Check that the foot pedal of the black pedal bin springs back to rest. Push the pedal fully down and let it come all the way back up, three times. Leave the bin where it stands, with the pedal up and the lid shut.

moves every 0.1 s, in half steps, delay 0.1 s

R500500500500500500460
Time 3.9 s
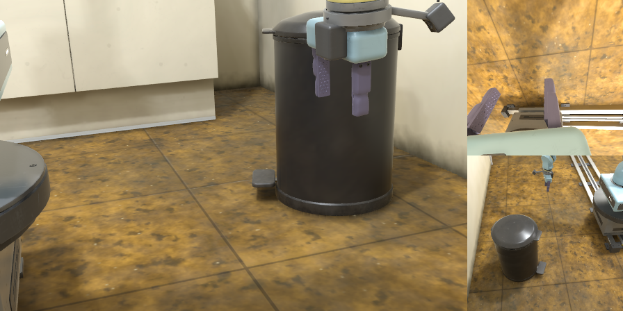C517 R531532402506599511535508407072e487410400

R492504514500496497460
R480508536500492494460
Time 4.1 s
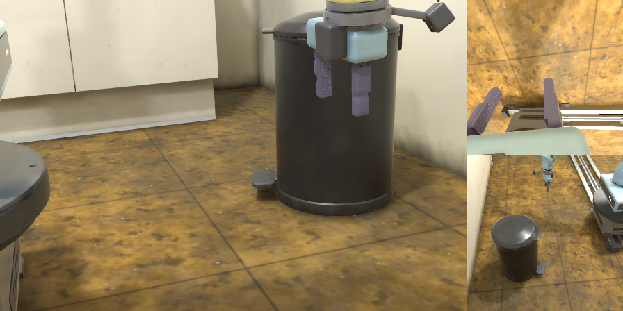C517 R530532403507599511537508407057e487410400

R467514560500488492460
R457520577500484489460
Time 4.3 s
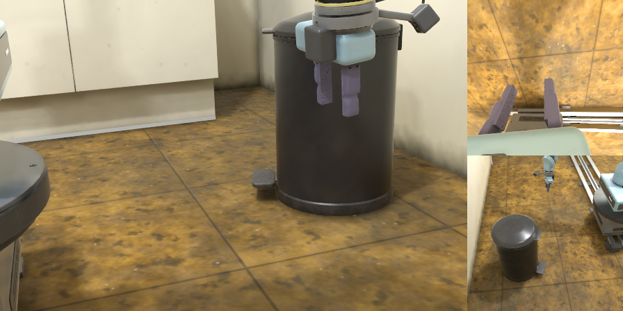C517 R527534409509599511541507409029e487409402

R451522589500480489470
R451522592500480489500
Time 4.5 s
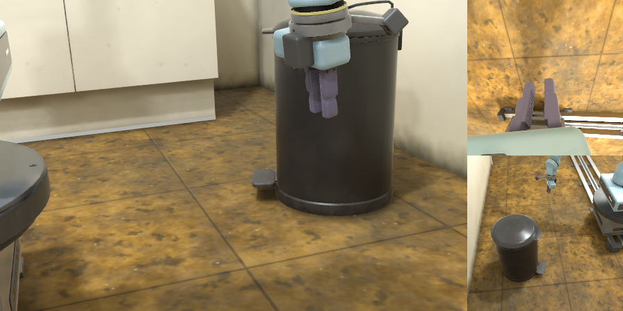C517 R521536419513598512548505412001e487410406

R455522593500480486500
R454522594500480486500
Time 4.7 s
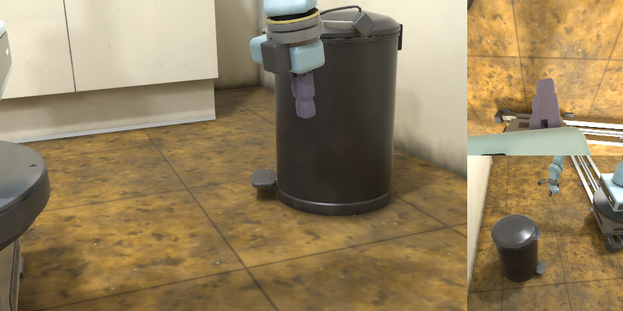C517 R517538429517598513554502416000e487411410

R455522593501480487500
R457524594501480487500e500522564
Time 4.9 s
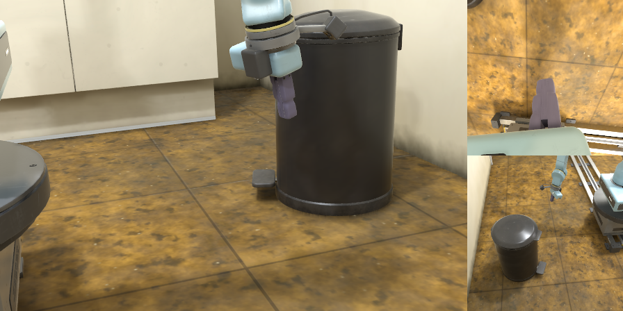C517 R512541439521597515560499420000e488413415

R461524596501480487500e496524576
R463524597498480487500e492526581
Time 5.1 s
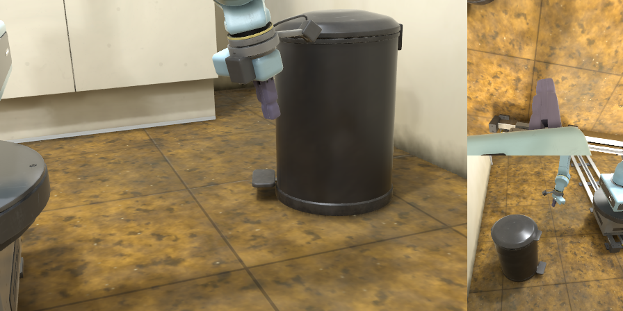C517 R508543450524596517566496425000e487415424

R465522597500482486500e488528580
R467524596501482487500
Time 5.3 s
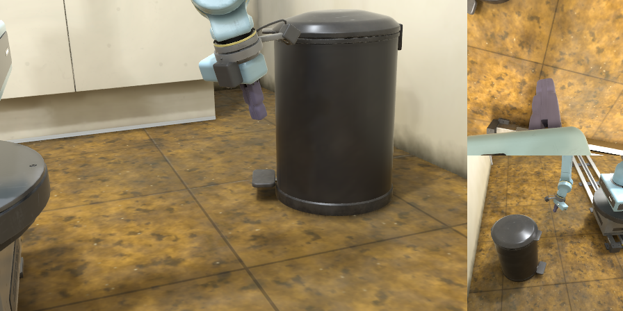C517 R504546460528594518571492430000e486419433

R470524598501480487500
R473524601500480486500
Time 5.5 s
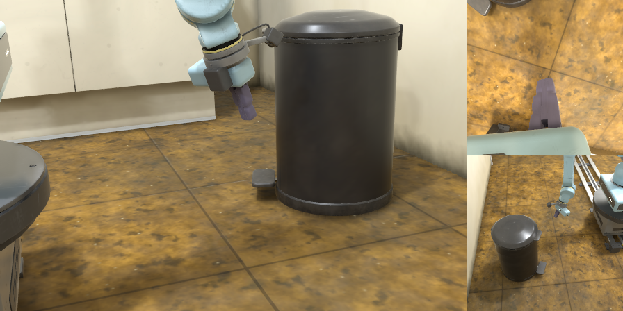C517 R500549471531593520575489435000e484422441

R476524601500480486500
R478524601500480489500
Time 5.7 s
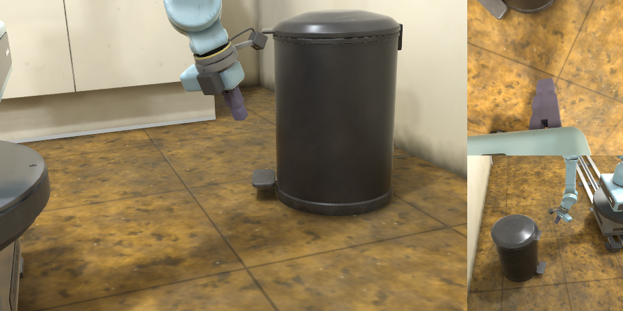C517 R498551482534591522579485441000e480426451

R483526602500480489500
R487524604500480486500e452538582
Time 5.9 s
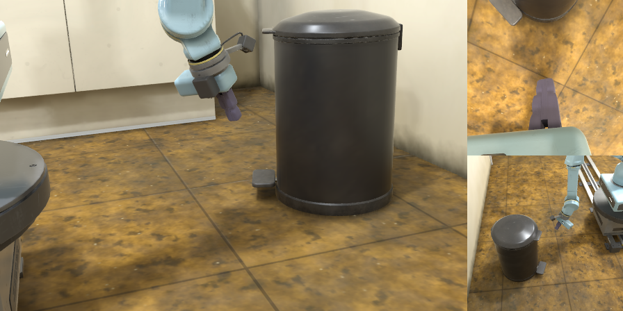C517 R496554493536590525583481447000e476429460

R492526601500480486500e449538576
R497524602501480487500e451544569
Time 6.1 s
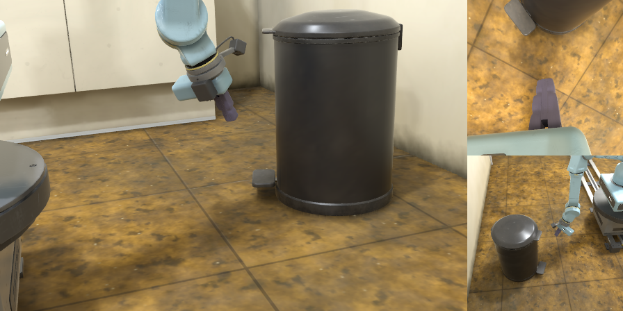C517 R495557504539588528585477454000e470434468

R504526603501480487500e452548562
R511524604501480487500e449550559
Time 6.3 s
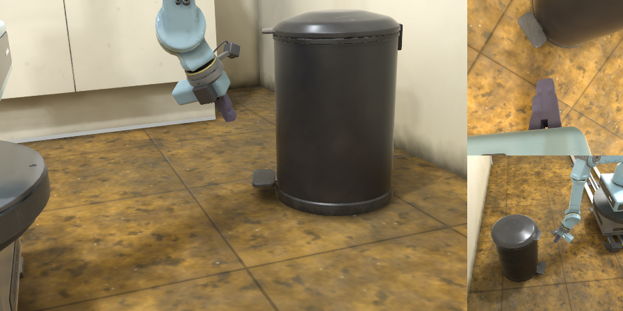C517 R495559516541586531587473460000e465439475

R518526603501480487500e448556555
R526524600500480486500e452564548
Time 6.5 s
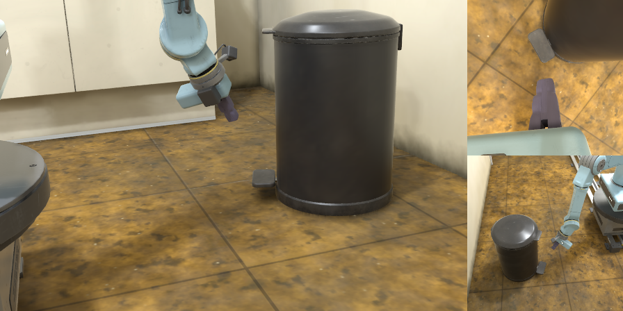C517 R497562527542584534589469466000e459445481

R528522587500484489500
R526516566500488492500
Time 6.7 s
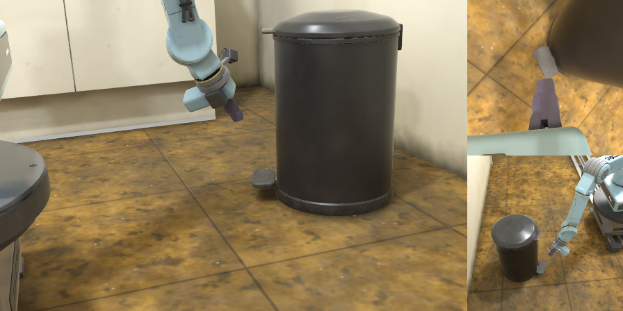C517 R500565537544582536589464472000e454452486

R518510536500492494500
R509504514
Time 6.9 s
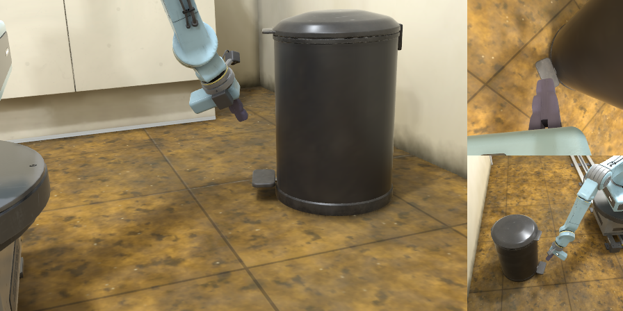C517 R502566541545581538589462475000e451456488

hold
hold
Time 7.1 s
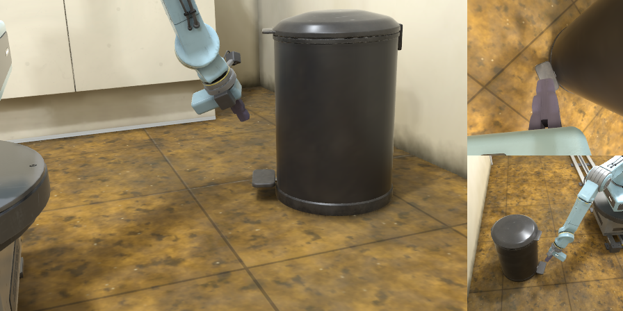C517 R502566542545581538589462476000e451456488

hold
R500500500
R500502500
R500512500e506512497
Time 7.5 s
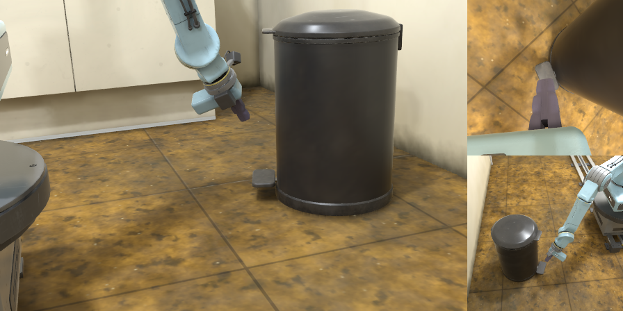C517 R502566542545581538589462475000e451456488

R500528500e506528497
R501544499e501542499
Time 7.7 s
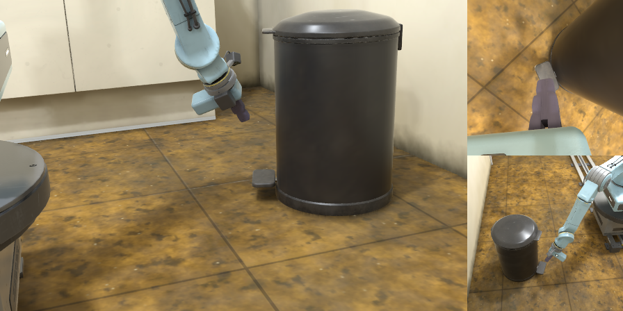C517 R502568542545581538589462475000e452459487

R500548500e499548501
R500546500e500546500
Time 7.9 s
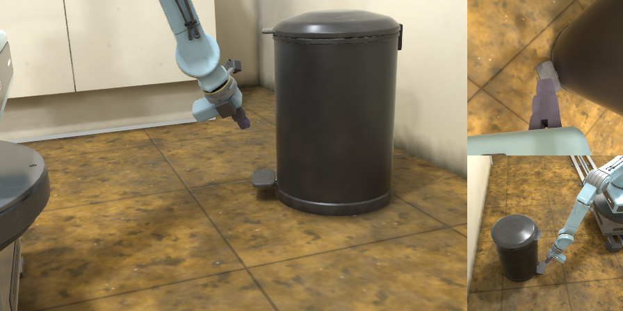C517 R502573542545581538589462475000e452465487

R500540500e500542500
R500534500e499532499
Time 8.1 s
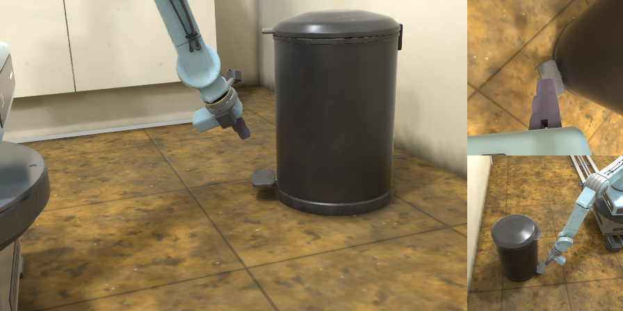C517 R502578542545581538589462475000e452469487

R500518500e499516499
Re499502499
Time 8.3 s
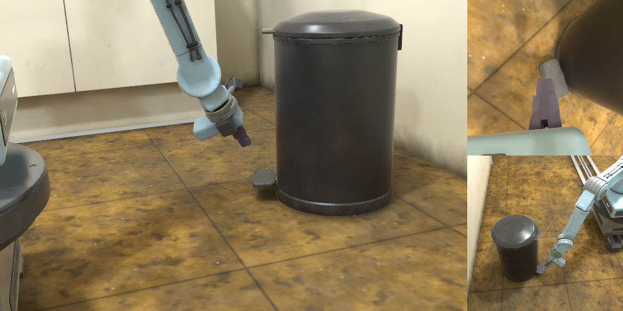C517 R502581542545581538589462475000e452472487

hold
hold
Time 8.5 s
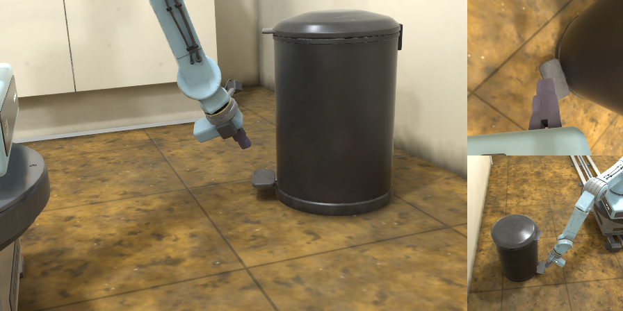C517 R502581542545581538589462475000e452471487

hold
R513514493
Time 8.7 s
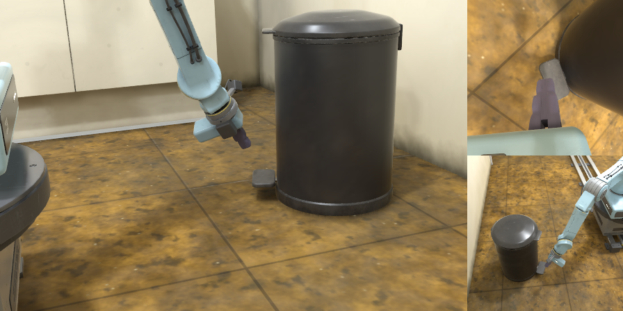C517 R502581542545581538589462475000e452472487

R526526484
R532534481
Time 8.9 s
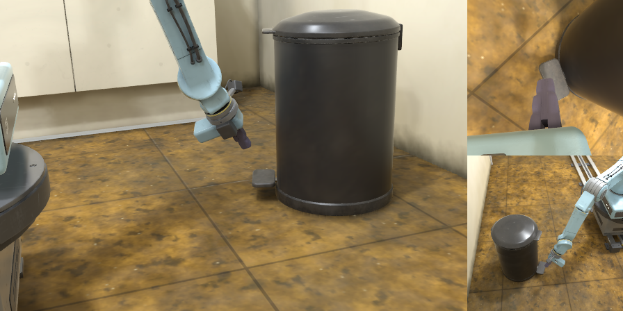C517 R504583540545581538589462475000e454474486

R531532485
R522540485
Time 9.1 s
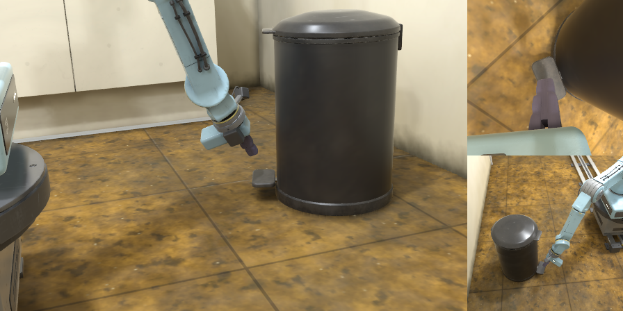C517 R508587539545581538589462475000e457478484

R518542490
R510538496
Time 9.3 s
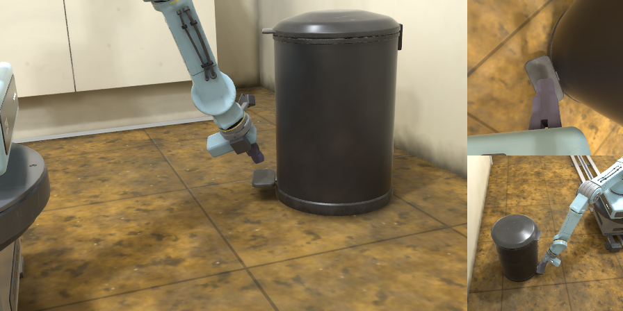C517 R510591537545581538589462475000e459483483

R503532497
R500530500
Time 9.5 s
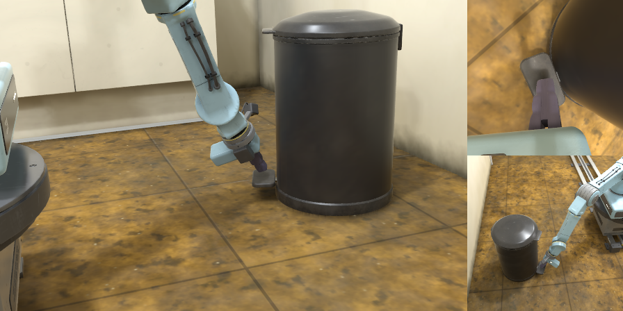C517 R511595537545581538589462475000e459487482

R500532500
R500538500
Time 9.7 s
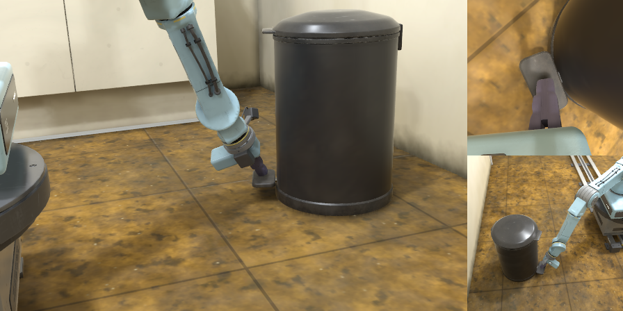C517 R511596537545581538589462475000e459488482

R500540500
R500536500
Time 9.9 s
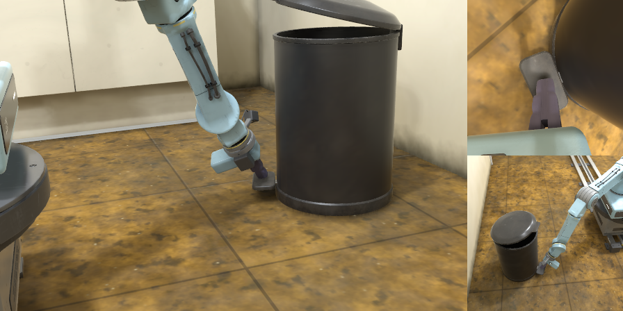C517 R511599537545581538589462475000e458491482

R500528500
R499524499
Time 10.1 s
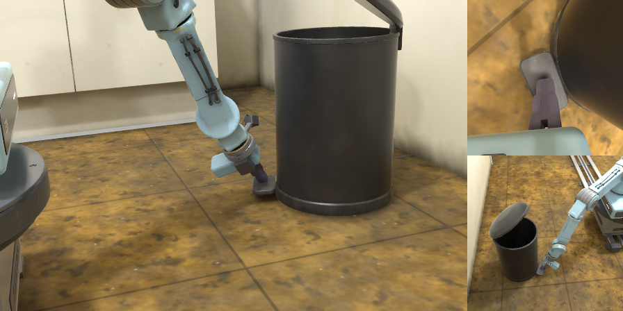C517 R511601537545581538589462475000e458493482

R499520499
R499518499
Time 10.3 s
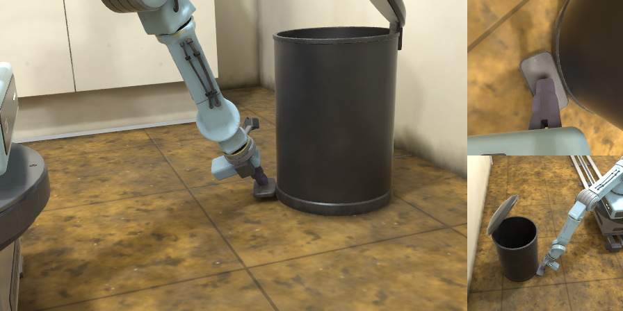C517 R511602537545581538589462475000e458494482

R499516499
R499516499
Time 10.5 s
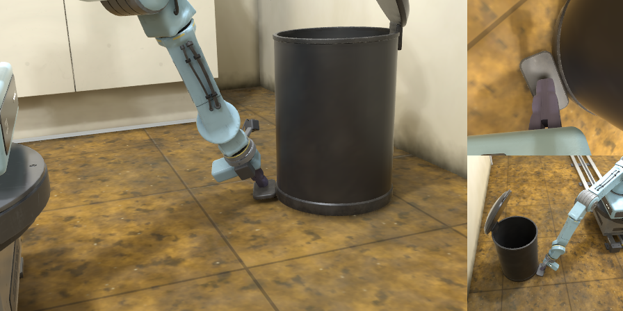C517 R511603537545581538589462475000e458495482

R499516499
R499518499
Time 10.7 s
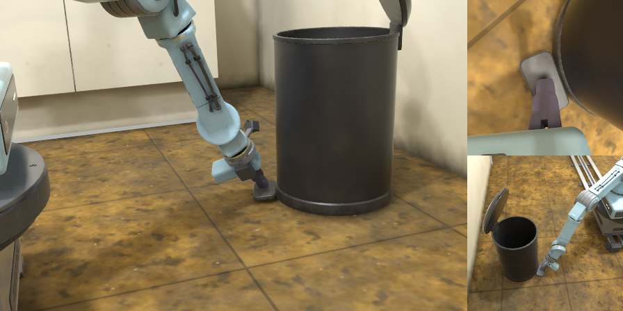C517 R511603537545581538589462475000e458495482

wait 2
R499500499
R499482499
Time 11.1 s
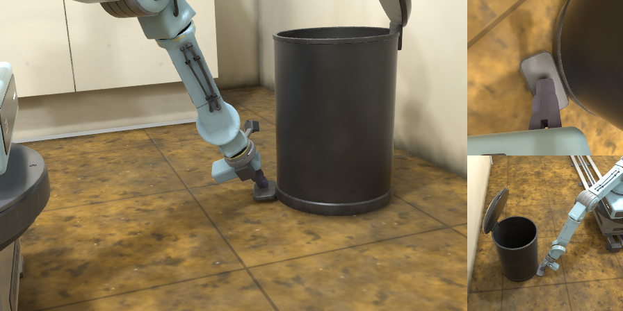C517 R511603537545581538589462475000e458494482

R499464499
R499452501
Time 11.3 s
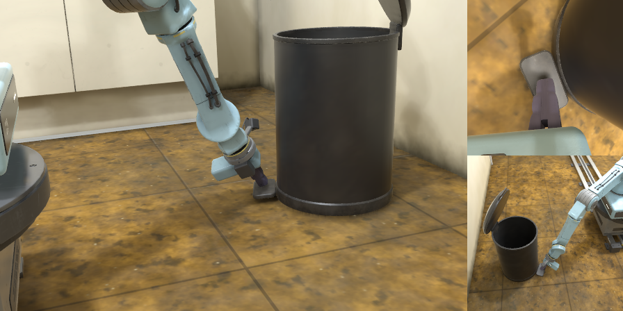C517 R511601537545581538589462475000e458493482

R500454500
R500460500e502460504
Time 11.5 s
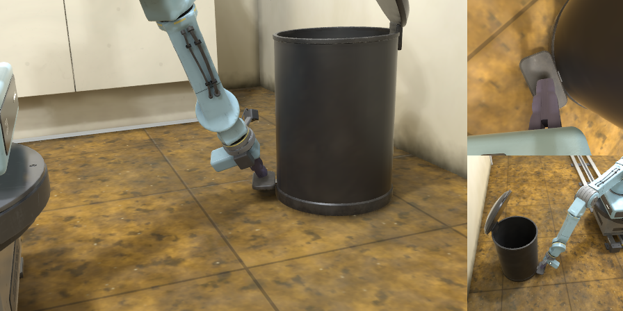C517 R511595537545581538589462475000e459487482

R500478500e501478501
Re497494503
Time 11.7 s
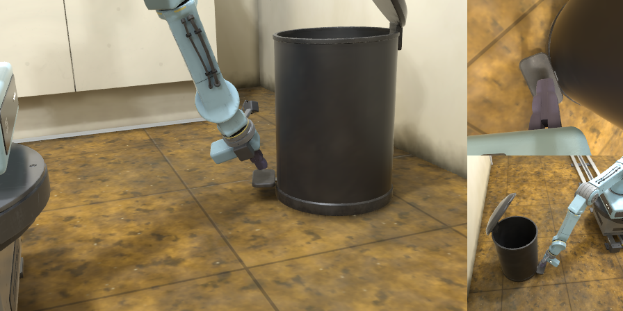C517 R511591537545581538589462476000e460482482

hold
hold
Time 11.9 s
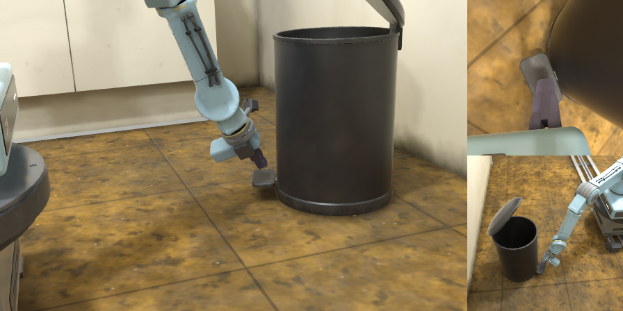C517 R511591537545581538589462475000e459482482

hold
hold
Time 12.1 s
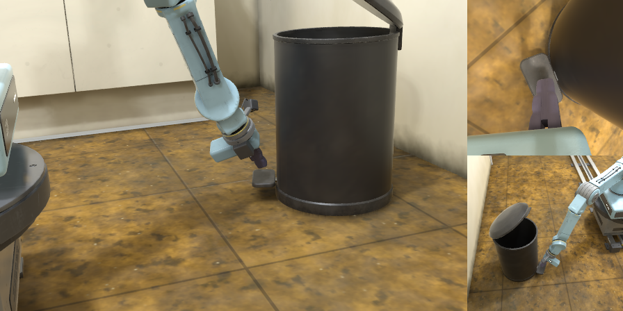C517 R511591537545581538589462475000e459482483

R500508500
R500514500
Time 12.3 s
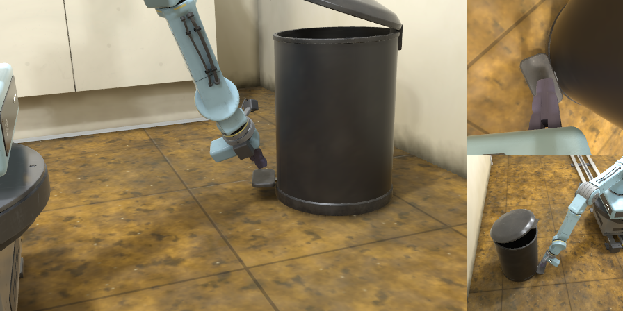C517 R511592537545581538589462475000e459482483

R500524500
R501528501
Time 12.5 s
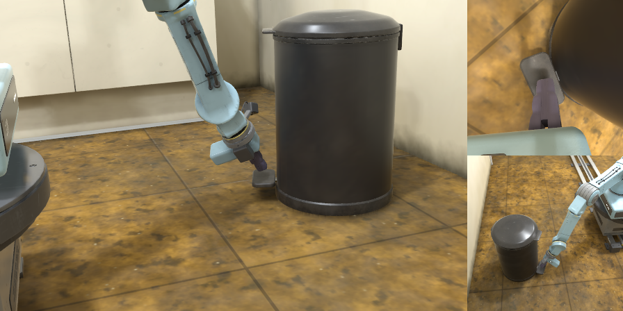C517 R511594537545581538589462475000e459485483

R500532500
R500532500
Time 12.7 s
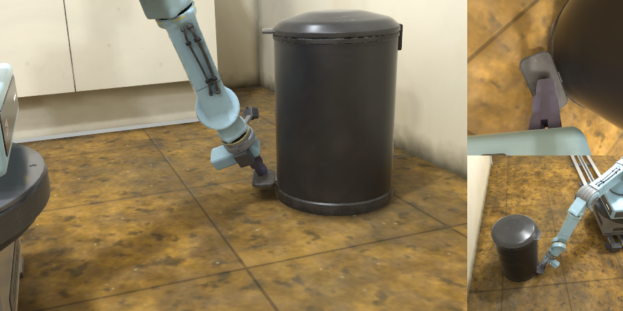C517 R511596537545581538589462475000e459487482

R500540500
R500540500
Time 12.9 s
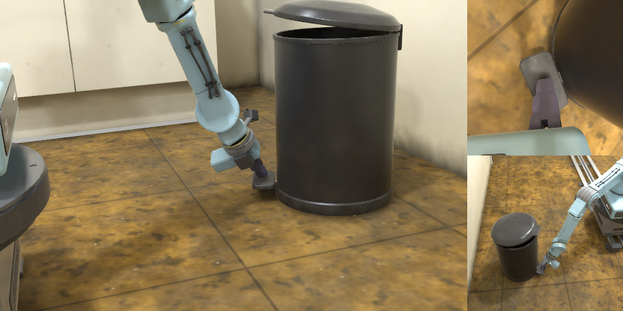C517 R511598537545581538589462475000e458489482

R500536500
R500530500
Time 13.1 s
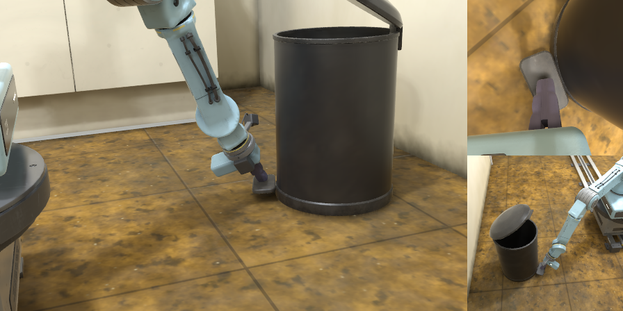C517 R511600537545581538589462475000e458492482

R500524500
R500520500
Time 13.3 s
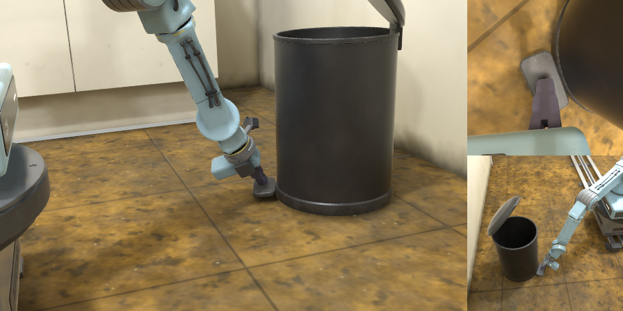C517 R511602537545581538589462475000e458494482

R500518500
hold
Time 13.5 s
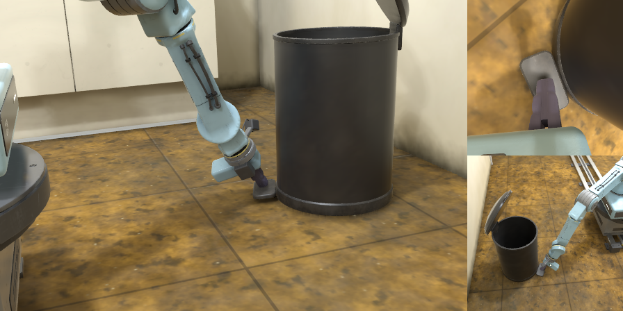C517 R511603537545581538589462475000e458495482

R499498499
R499482499
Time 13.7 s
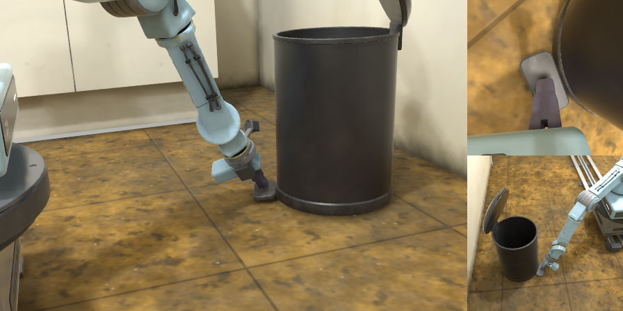C517 R511603537545581538589462475000e458494482

R500464500
R500454503
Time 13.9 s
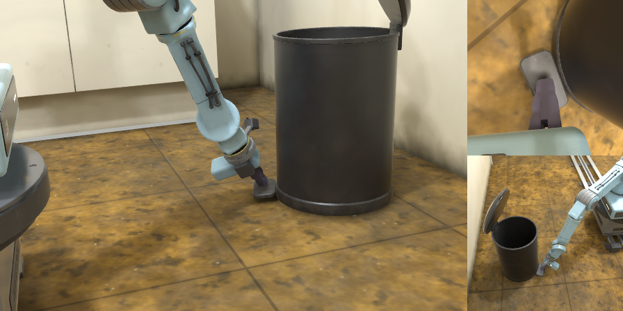C517 R511599537545581538589462475000e459490482

R500454500
R500462500
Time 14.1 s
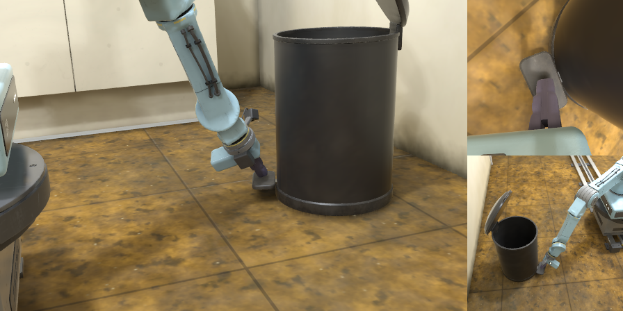C517 R511594537545581538589462475000e459485482

R501476501
hold
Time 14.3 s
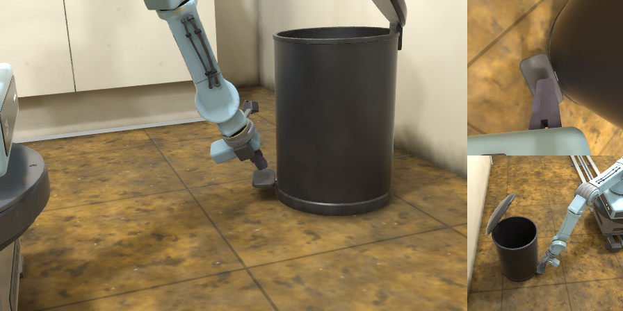C517 R511591537545581538589462475000e459482482

hold
hold
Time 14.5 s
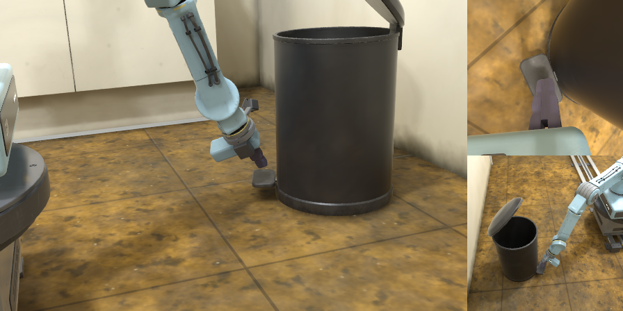C517 R511591537545581538589462475000e459482482

hold
R500508500
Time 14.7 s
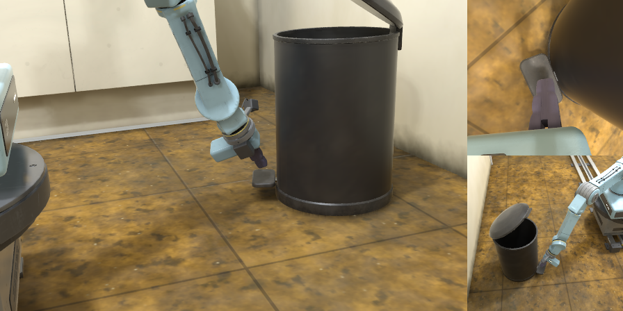C517 R511591537545581538589462475000e459482482

R500514500
R499524499
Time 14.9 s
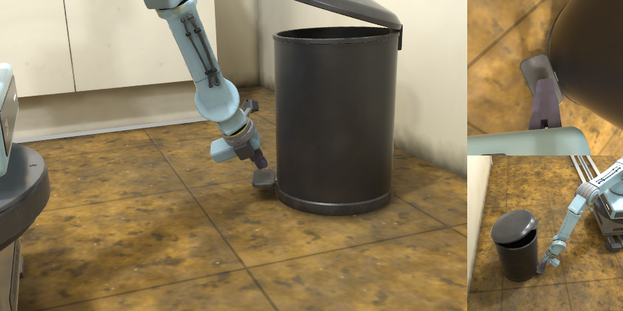C517 R511593537545581538589462475000e459483482

R500528500
R500534500
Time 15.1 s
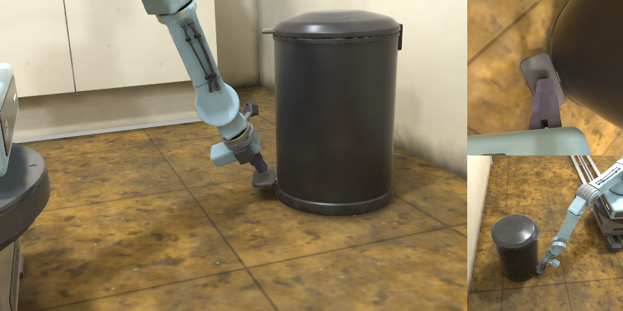C517 R511596537545581538589462475000e459486482

R500532500
R501540499
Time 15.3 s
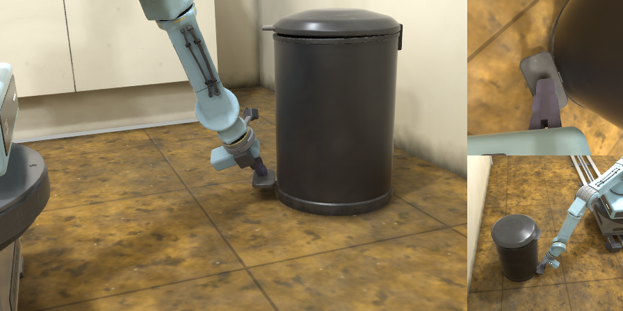C517 R511597537545581538589462475000e459488482

R501540499
R501536499
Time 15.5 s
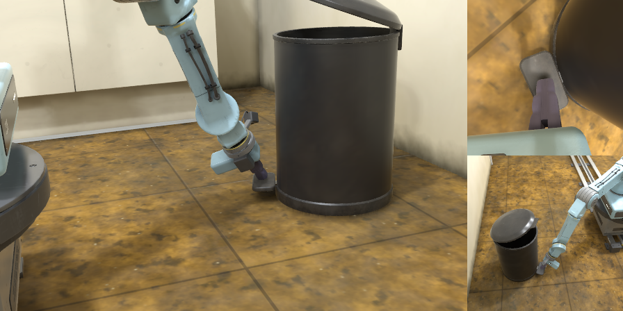C517 R511599537545581538589462475000e459491482

R500530500
R500524500
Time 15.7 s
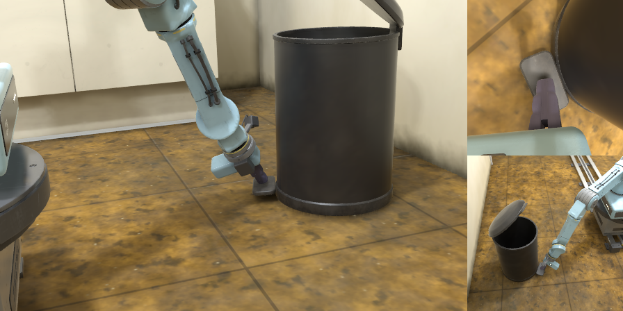C517 R511601537545581538589462475000e458493482

R500520500
R500518500
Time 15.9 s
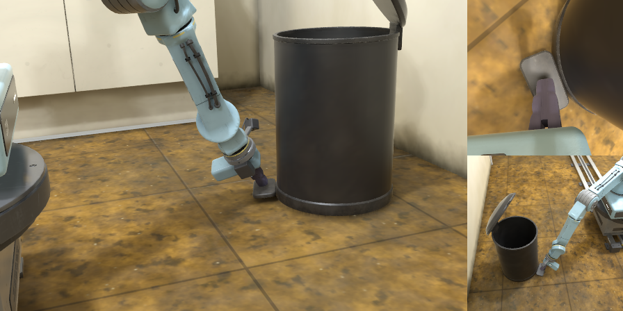C517 R511602537545581538589462475000e458494482

R500516500
hold
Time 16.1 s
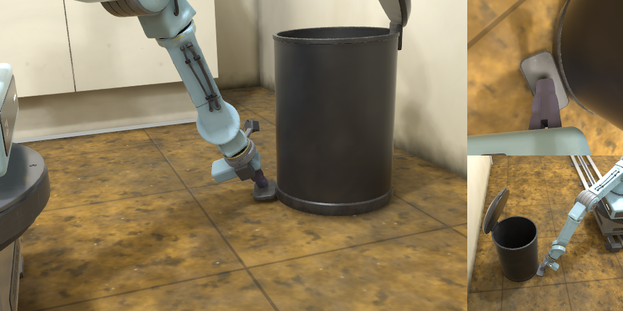C517 R511603537545581538589462475000e458495482

hold
R500498500
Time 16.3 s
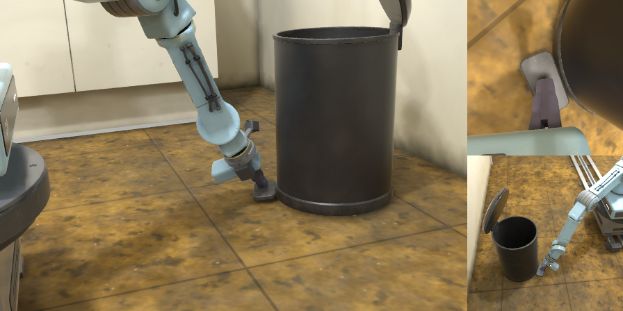C517 R511603537545581538589462475000e458495482

R500482500e503476500
R500462500e506458503
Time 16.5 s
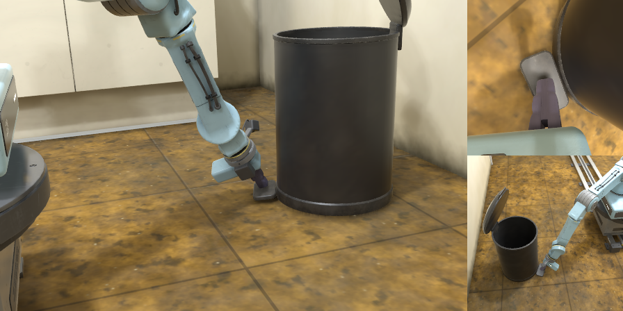C517 R511602537545581538589462475000e458493482

R500448500e509444503
R494446500e504440504
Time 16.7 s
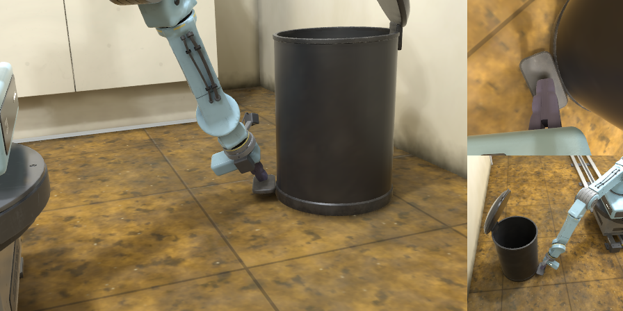C517 R511596537545581538589462475000e459487482

R489444500500500500540e497436506
R473434502500500500540
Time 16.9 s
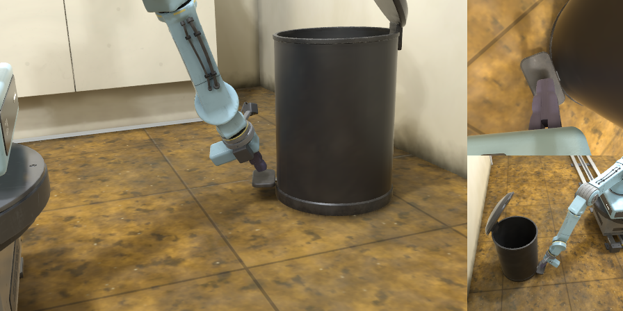C517 R510590537545581538589462476000e459480483

R459430502500500500540
R446428504500500500540
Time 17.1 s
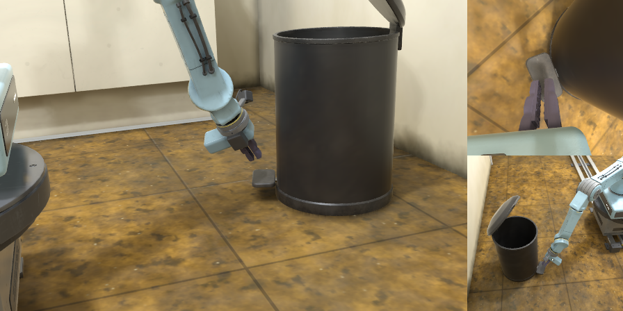C517 R505582537545581538589462475019e458471484

R438432504500500500540
R434436506500500500539
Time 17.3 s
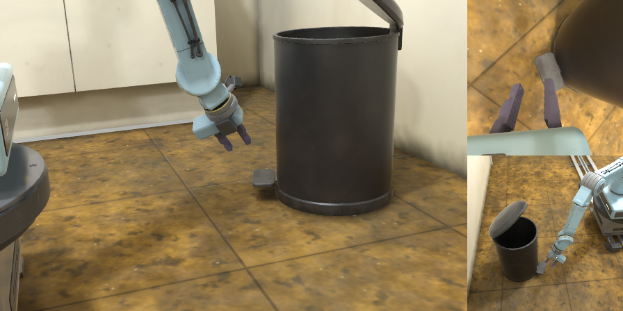C517 R499574537545581538589462476047e454462485

R435444504
R444456504
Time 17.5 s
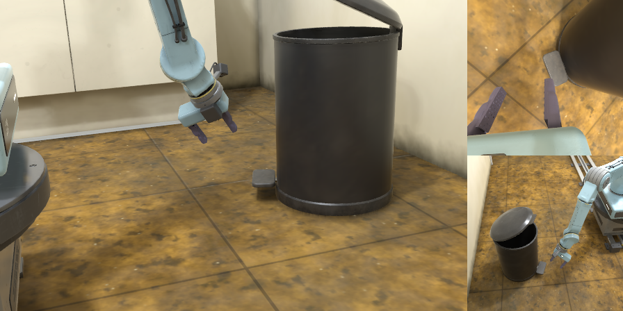C517 R491568538545581539589462476072e450454486

R459472502
R477486501
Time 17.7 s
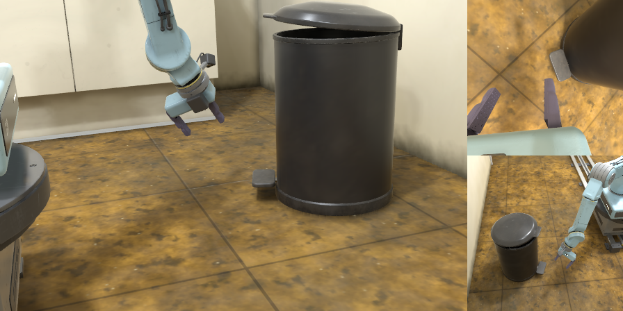C517 R487565538545581538589462476072e447451486

R493494502
hold
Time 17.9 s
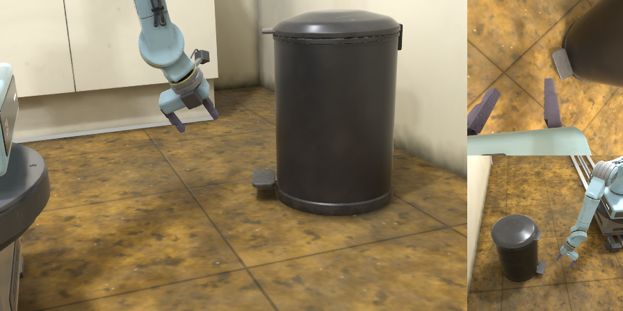C517 R486564538545581538589462475072e446450487

hold
hold
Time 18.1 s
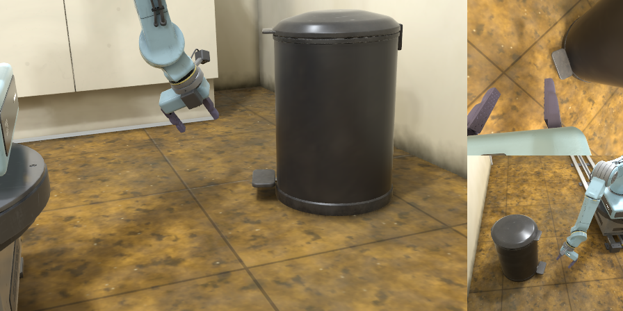C517 R486564538545581538589462475072e446450487

hold
hold
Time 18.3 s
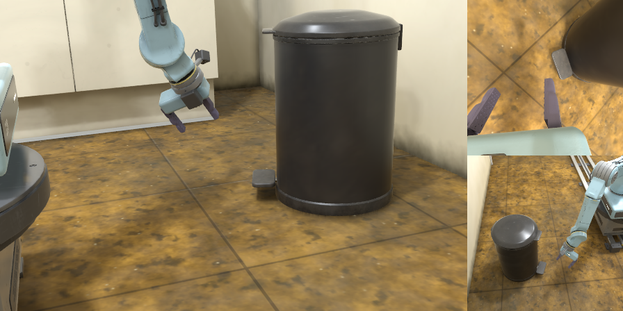C517 R486564538545581538589462476072e446450487

hold
hold
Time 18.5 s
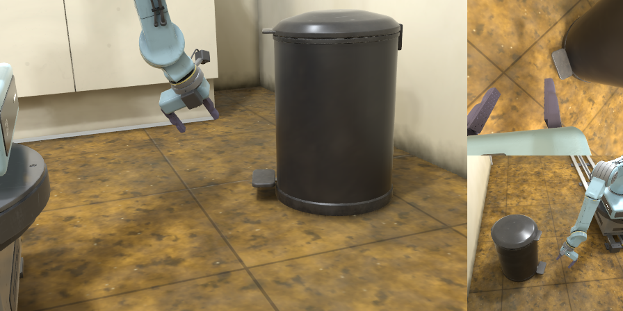C517 R486564538545581538589462476072e446450487

hold
hold
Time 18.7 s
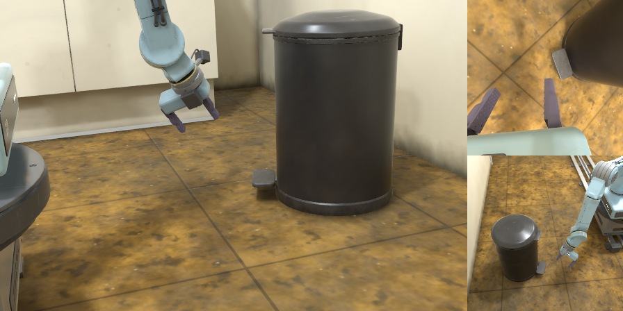C517 R486564538545581538589462476072e446450487

done
